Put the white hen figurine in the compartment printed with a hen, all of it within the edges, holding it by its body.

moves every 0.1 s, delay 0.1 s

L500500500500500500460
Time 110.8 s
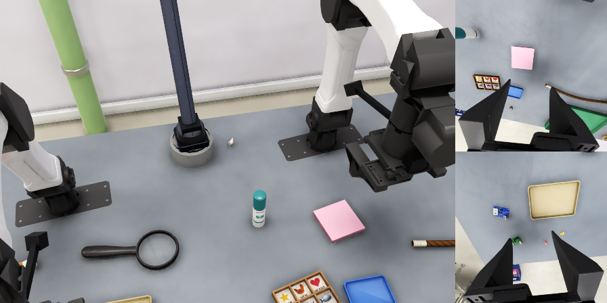C548 R431667309500600504596499528075 L560655377499600502596501528075

L495500500498502500460
L487501501496505499468
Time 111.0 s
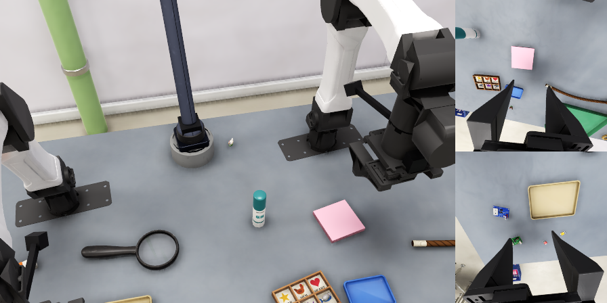C548 R431667309500600504596499528075 L560655377499600501596501528041

L473501502493508498500
L460500503492510498500
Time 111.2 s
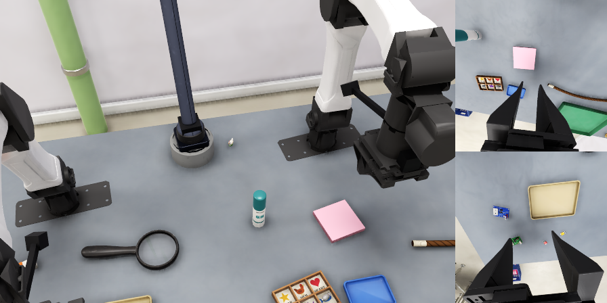C548 R431667309500600504596499528075 L556655377500600498597501523030

L449500504490511498500
L444502507490511498500
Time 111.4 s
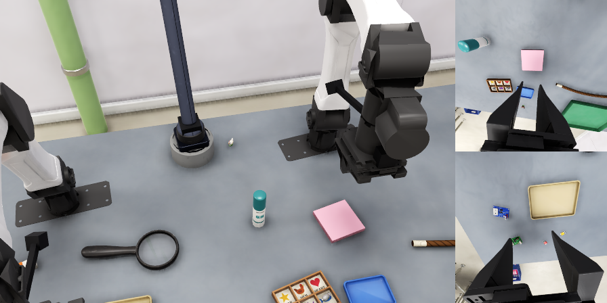C548 R431667309500600504596499528075 L549655377500600493598501517030

L443504513490511498500
L445506520490511498500
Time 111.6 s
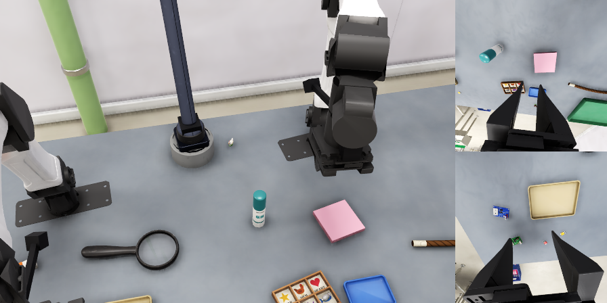C548 R431667309500600504596499528075 L535656379500599485600501507030

L448507527490511499500
L451509534490512499500
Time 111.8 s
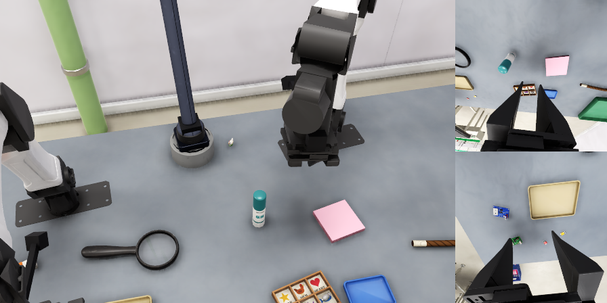C548 R431667309500600504596499528075 L525657384499598479600501499030

L458511539490512500500
L464513543490511501500
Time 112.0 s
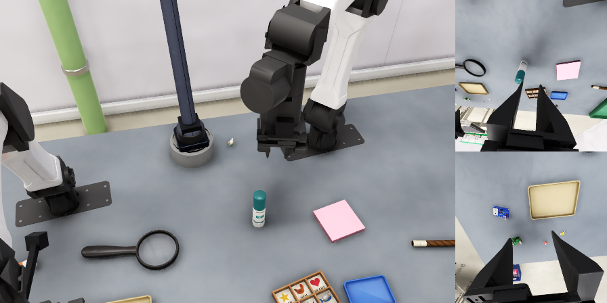C548 R431667309500600504596499528075 L516659391497596473600501491030

L470516546489511501500
L475519548489511502500
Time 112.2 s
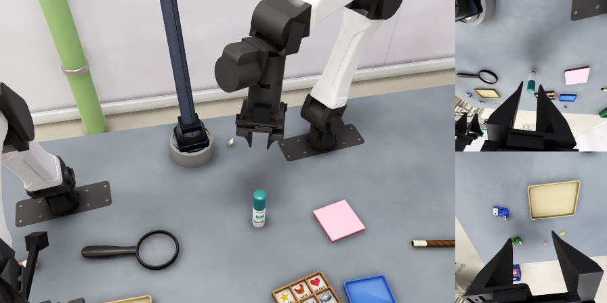C548 R431667309500600504596499528075 L510661399493594467599501483030

L480523549489511502500
L483528548490512503500
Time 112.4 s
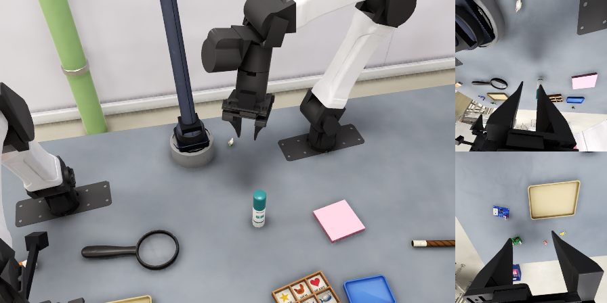C548 R431667309500600504596499528075 L506665409489592461597502475030

L484533544490512503500
L485538539490512503500
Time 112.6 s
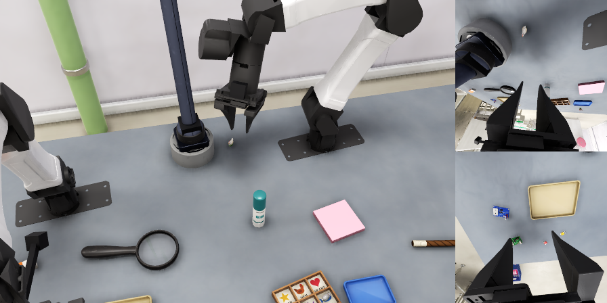C548 R431667309500600504596499528075 L502671417483589457594502467030

L486537531491511502500
L490534522492510502500
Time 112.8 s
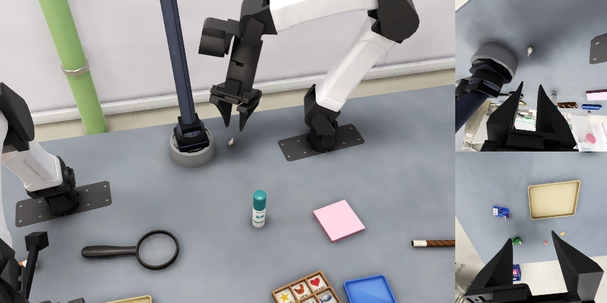C548 R431667309500600504596499528075 L499677424478586453592502460030

L493526514494508502500
L497517508496505501500
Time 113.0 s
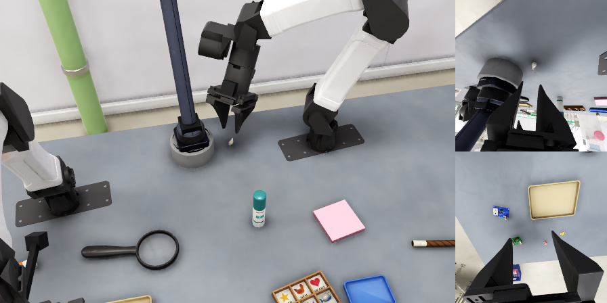C548 R431667309500600504596499528075 L498681426474584452589502455030

L498509504
L500505501498501500500
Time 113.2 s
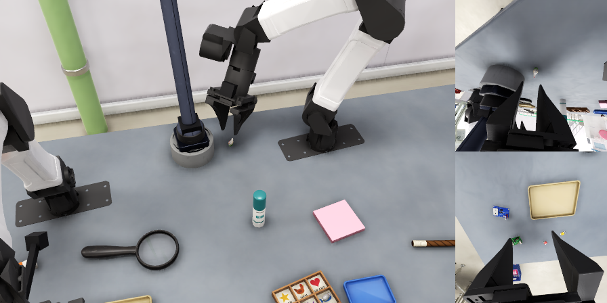C548 R431667309500600504596499528075 L497684428472583451588502453030

hold
L501503499
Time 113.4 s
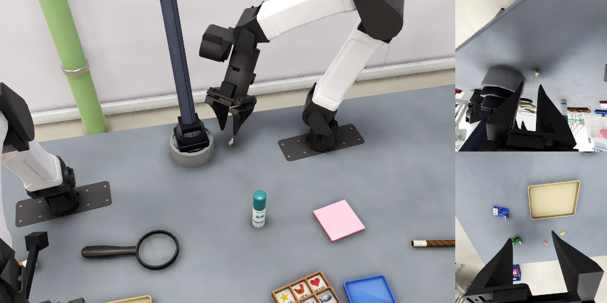C548 R431667309500600504596499528075 L497684428472582451588502452030

hold
L501506498500500500500
L502510497501501501500
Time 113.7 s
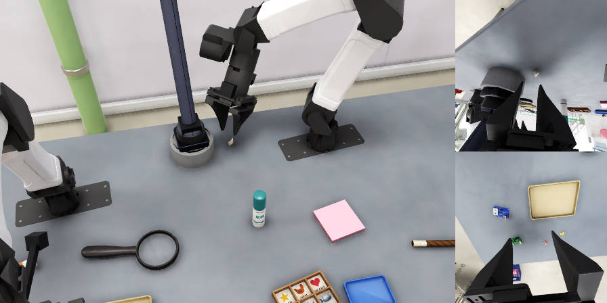C548 R431667309500600504596499528075 L497684428472582451588502452030

L502514496501502501500
L502514496501502502500
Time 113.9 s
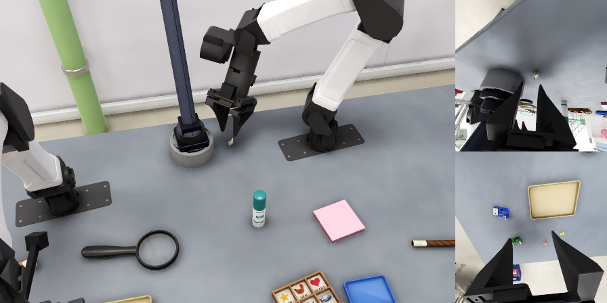C548 R431667309500600504596499528075 L497686428471583451588502452030

L502513496501502502500
L502512498502502502500
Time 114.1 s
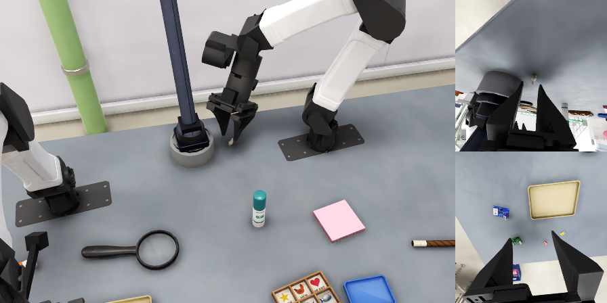C548 R431667309500600504596499528075 L498689427469582452587503450030

L502510498502502501500
L501507499
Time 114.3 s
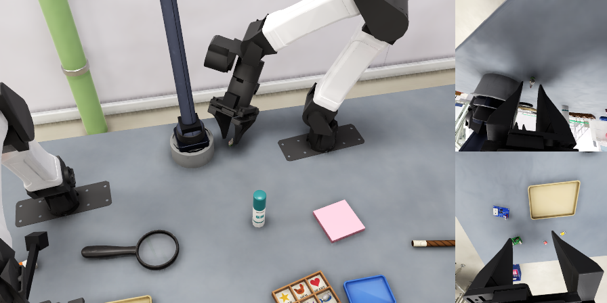C548 R431667309500600504596499528075 L498690426468582453586505450030

L501505499
hold
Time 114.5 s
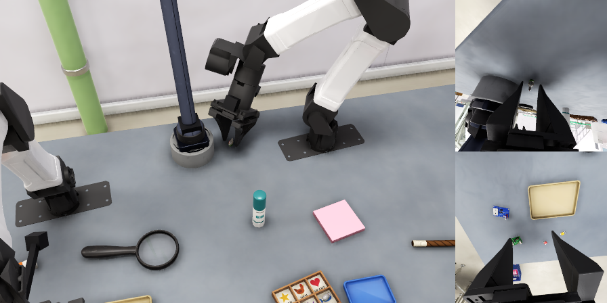C548 R431667309500600504596499528075 L498692426468583454586505449030

hold
hold
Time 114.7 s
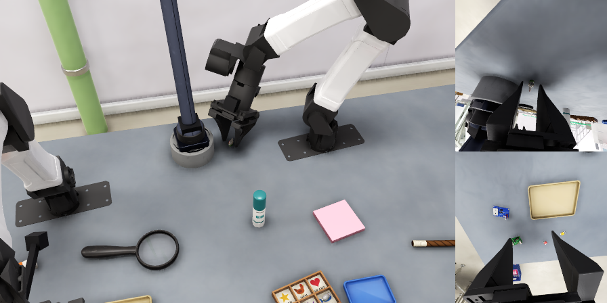C548 R431667309500600504596499528075 L498692426467583454586505449030

L502503501500500500490
L502504502
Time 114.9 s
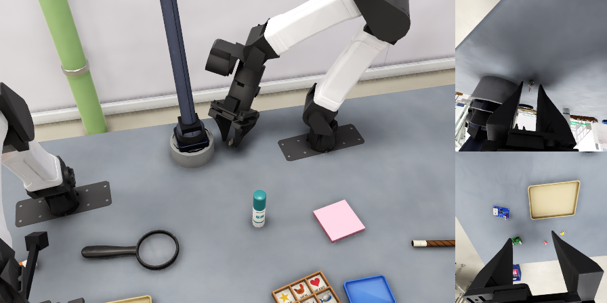C548 R431667309500600504596499528075 L498692426467583454586505449029

L502504501499500500500
L502503501
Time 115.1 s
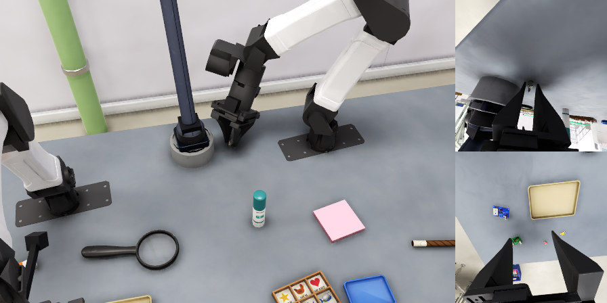C548 R431667309500600504596499528075 L498692426467582454586505449020

L502503501500500499500
L502503501
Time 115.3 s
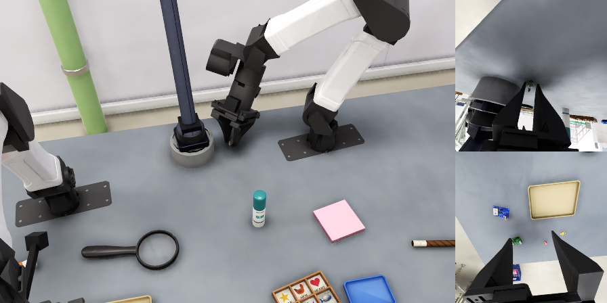C548 R431667309500600504596499528075 L498692427467582454586505449020

L502503501500500499489
hold
hold
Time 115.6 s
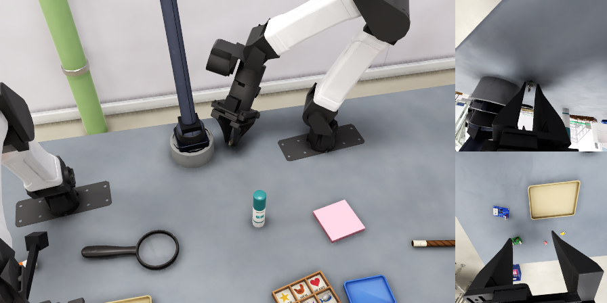C548 R431667309500600504596499528075 L498692427467582453586505449014

L502503501500500499497
hold
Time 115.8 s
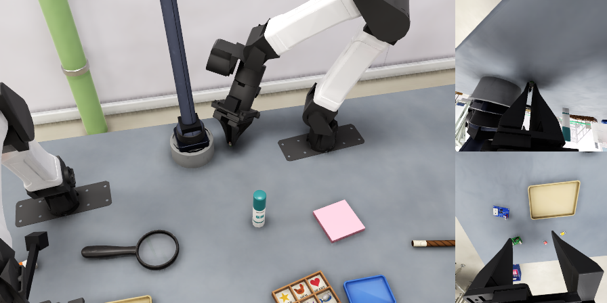C548 R431667309500600504596499528075 L498692427467582453586505449009

hold
L502501501
L501492501500499500500
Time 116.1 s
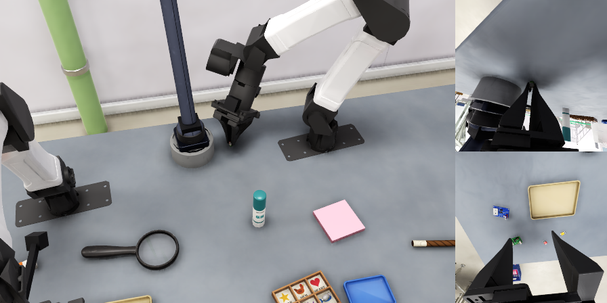C548 R431667309500600504596499528075 L498692427467582454586505448009

L501480500501499501500
L503465495
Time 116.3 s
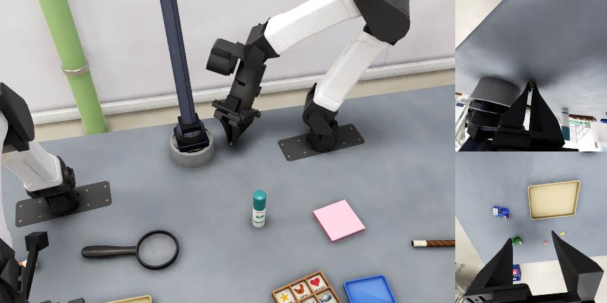C548 R431667309500600504596499528075 L499691427468582453586504449009

L505454489502499502500
L509450477501498501500
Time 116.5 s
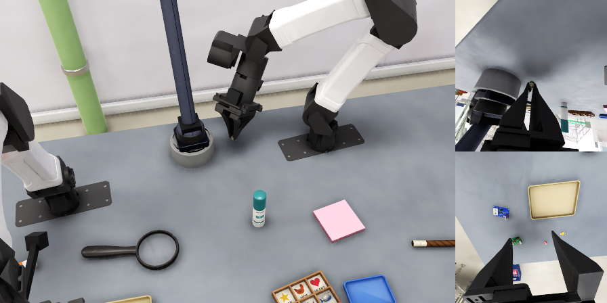C548 R431667309500600504596499528075 L500685425468583454586505449009

L513452466
L516457456500498501500
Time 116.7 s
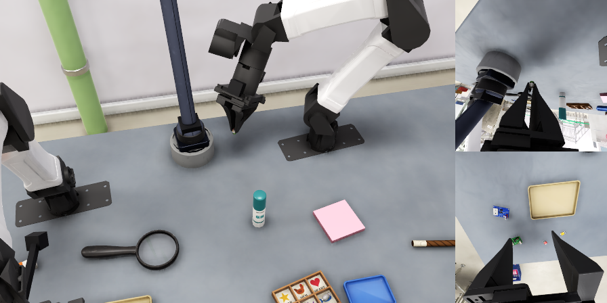C548 R431667309500600504596499528075 L502674419468583454587506451009

L516462449500498502500
L518471446500498501500
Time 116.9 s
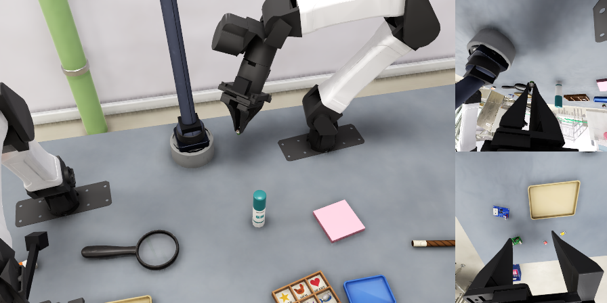C548 R431667309500600504596499528075 L505667410468583454588507452009

L520478443500498500500
L521482442499498500500
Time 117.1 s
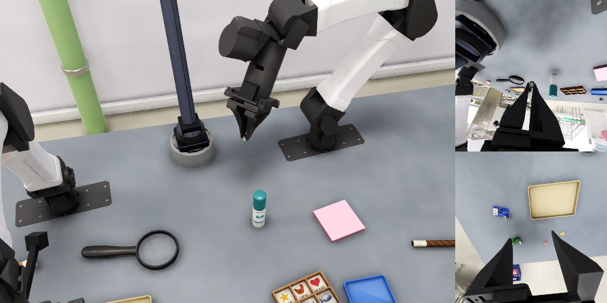C548 R431667309500600504596499528075 L509664399470584454588506454009

L521484441498498501500
L522489440499498501500
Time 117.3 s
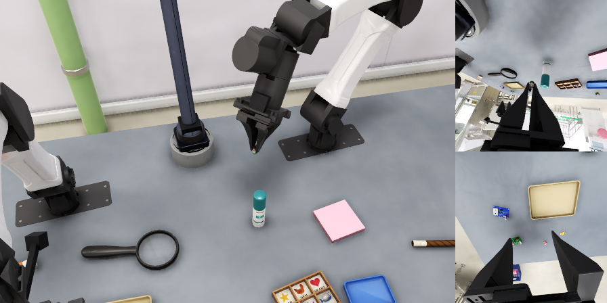C548 R431667309500600504596499528075 L512662391471584454589506455009

L523494439499498501500
L524499440
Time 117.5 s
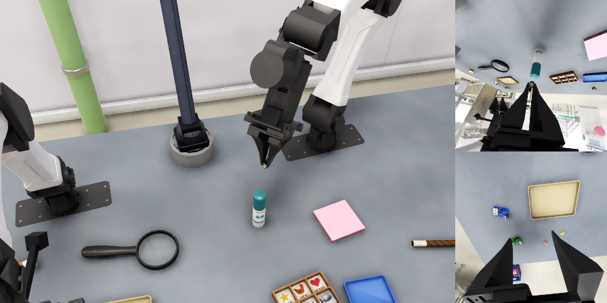C548 R431667309500600504596499528075 L516661381472584454590506457009

L524503441498499501500
L521507440498498501500
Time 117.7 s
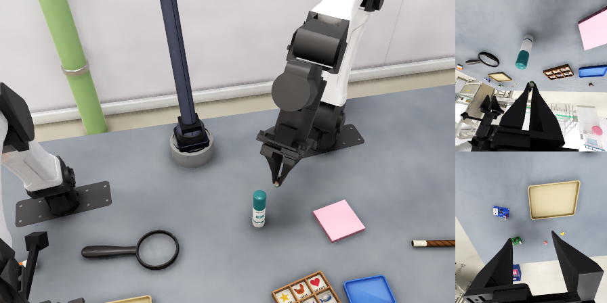C548 R431667309500600504596499528075 L521662368472584453591506458009

L517512439
L511517438499498501500
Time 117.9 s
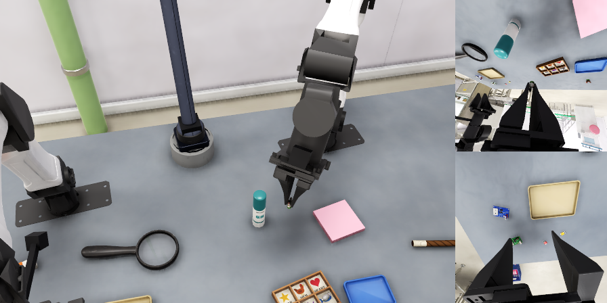C548 R431667309500600504596499528075 L525664357473584452591506460009

L506522439
L504529446499498500500
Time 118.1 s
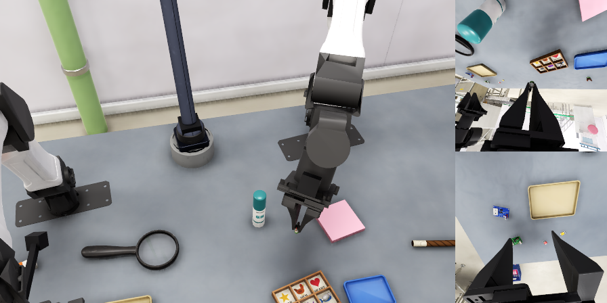C548 R431667309500600504596499528075 L526668346474584452592507461009

L504535457499498500500
L505538475500498500500
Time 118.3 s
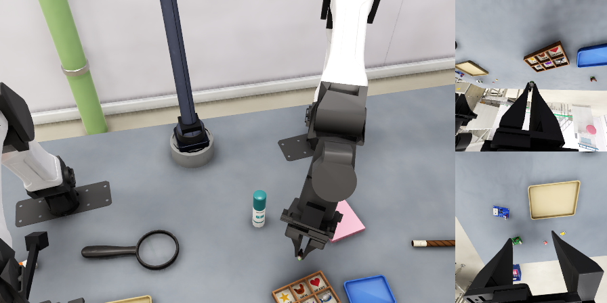C548 R431667309500600504596499528075 L527675338475584452593506463009

L506536490
L505529501501500500500
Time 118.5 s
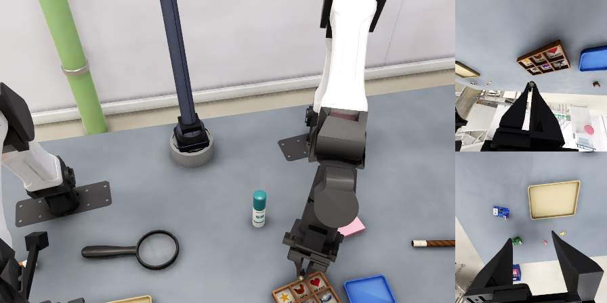C548 R431667309500600504596499528075 L528680335475583451593506464009

L503521504502500500500
L502513503
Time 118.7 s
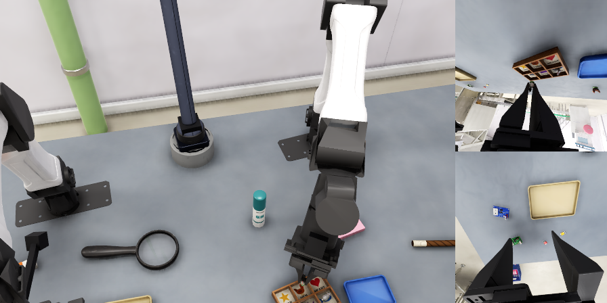C548 R431667309500600504596499528075 L528683335476584451593506464009

hold
L501507502
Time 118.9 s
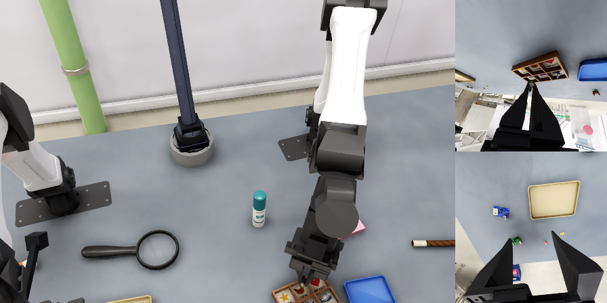C548 R431667309500600504596499528075 L528684336476584451593506464009

hold
hold
L501509502
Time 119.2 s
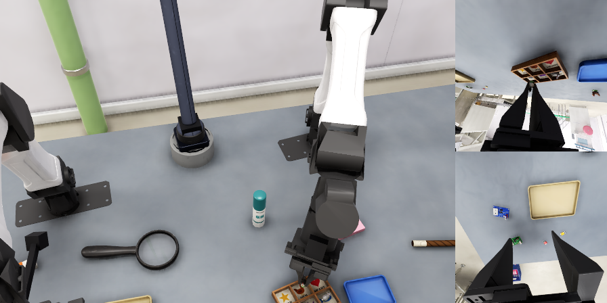C548 R431667309500600504596499528075 L528684336476584451593506464009

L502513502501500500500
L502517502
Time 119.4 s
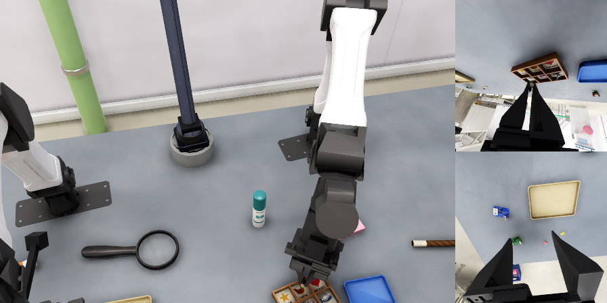C548 R431667309500600504596499528075 L528685336476584451593506464009

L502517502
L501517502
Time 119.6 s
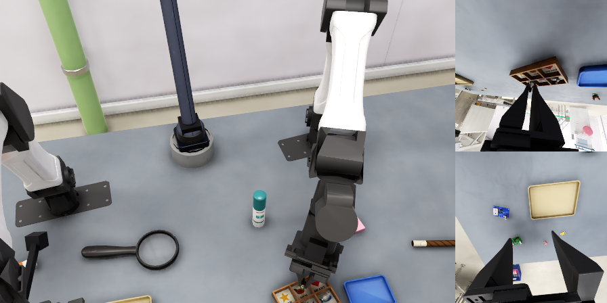C548 R431667309500600504596499528075 L529688336476584451593506464009

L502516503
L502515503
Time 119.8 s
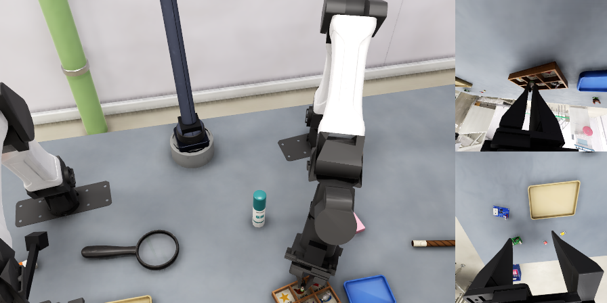C548 R431667309500600504596499528075 L529690336476584451593506464009

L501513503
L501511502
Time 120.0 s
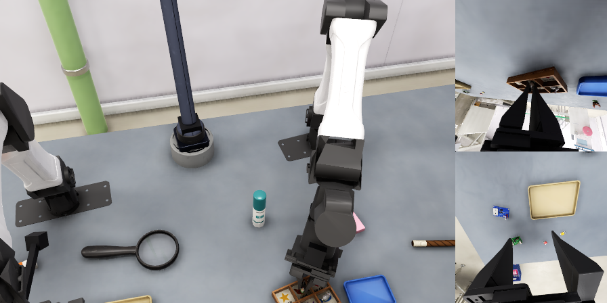C548 R431667309500600504596499528075 L529692336476584451593506465009

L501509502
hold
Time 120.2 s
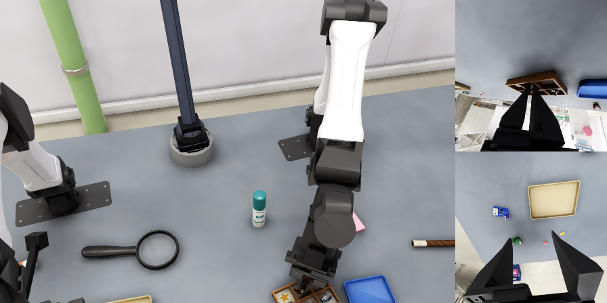C548 R431667309500600504596499528075 L529693336476584451593506465009

hold
hold
L501506503501500500507
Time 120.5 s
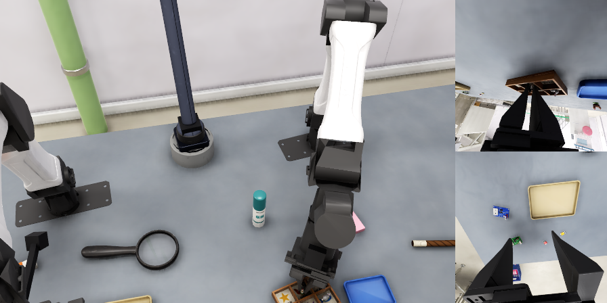C548 R431667309500600504596499528075 L529693336476584451593506465009

hold
hold
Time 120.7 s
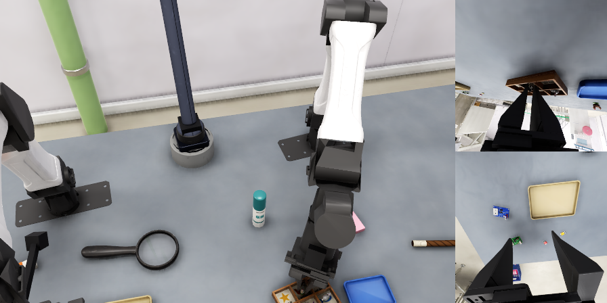C548 R431667309500600504596499528075 L529693336476583451593506464016

hold
L501501502501500500500
L500492499500500500500
L500486498499500500500
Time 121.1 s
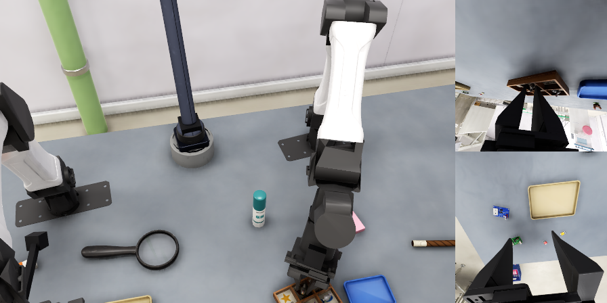C548 R431667309500600504596499528075 L529693336476584451593506464016

L501482497
L500477496
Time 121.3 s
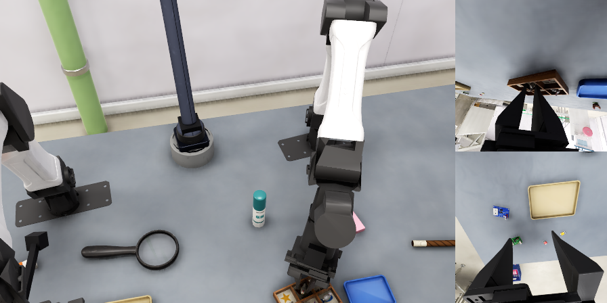C548 R431667309500600504596499528075 L529691337476584452593506465016

L500472496
L501466498497500501500
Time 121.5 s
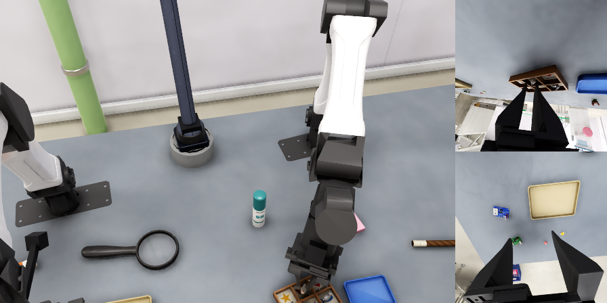C548 R431667309500600504596499528075 L529688337476584451593506465016

L500461501
L501460504498500501540
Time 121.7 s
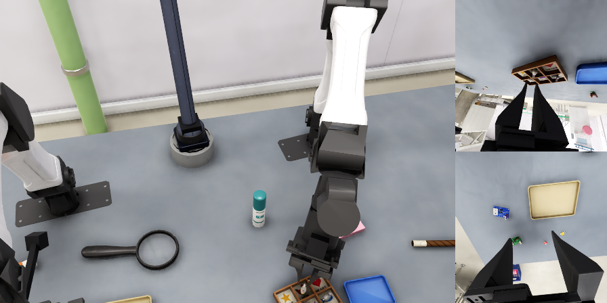C548 R431667309500600504596499528075 L529682337476583451593506464016

L501463506499500500540
L501470506499500500540
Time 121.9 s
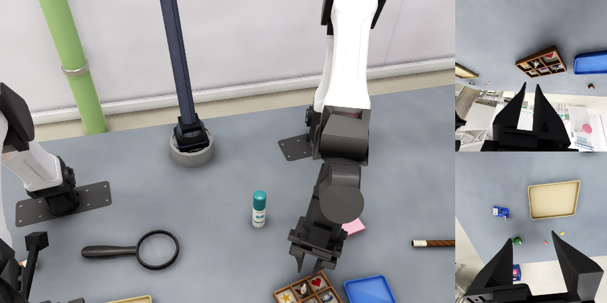C548 R431667309500600504596499528075 L529676338476583451593506464042

L502478504499500500534
L501485502
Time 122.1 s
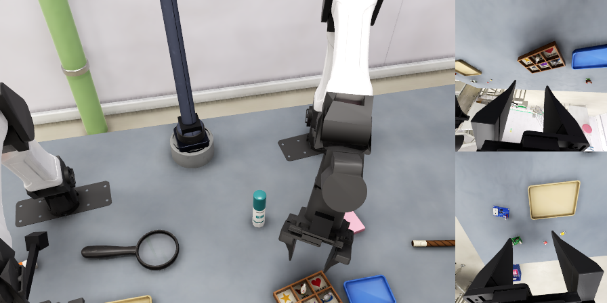C548 R431667309500600504596499528075 L530673339476584451593506465056

hold
hold
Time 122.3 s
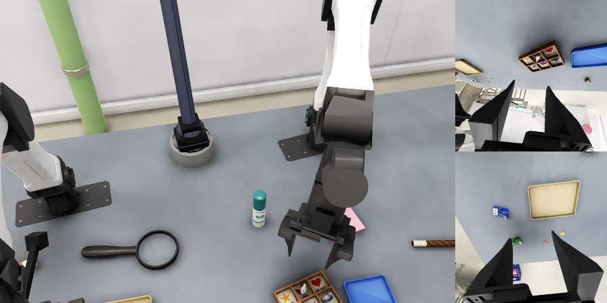C548 R431667309500600504596499528075 L530672340476584451593506464071

hold
hold
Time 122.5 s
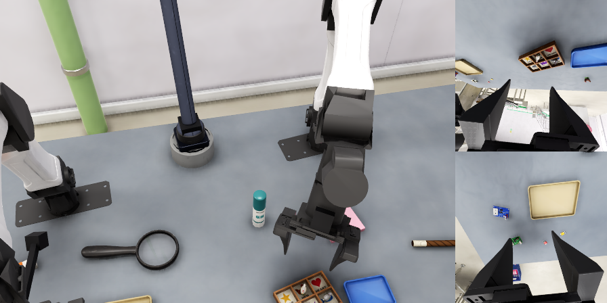C548 R431667309500600504596499528075 L530672340476584451593506464075

hold
hold
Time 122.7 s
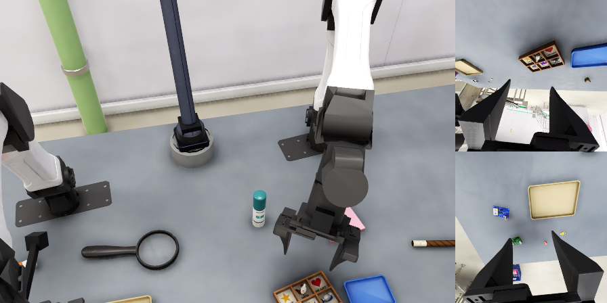C548 R431667309500600504596499528075 L530672340476584451593506464075

hold
hold
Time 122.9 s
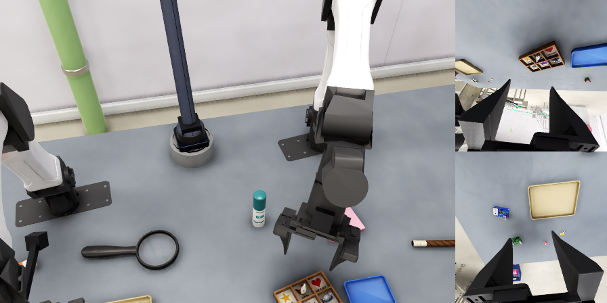C548 R431667309500600504596499528075 L530672340476584451593506464075

hold
hold
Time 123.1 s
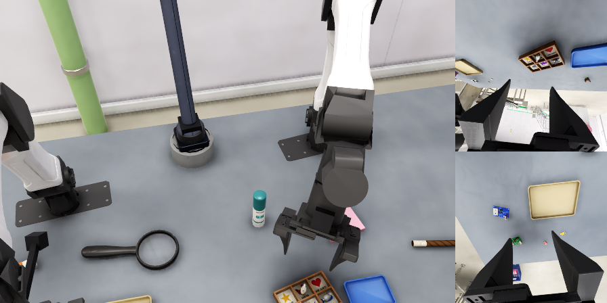C548 R431667309500600504596499528075 L530672340476584451593506464075

done
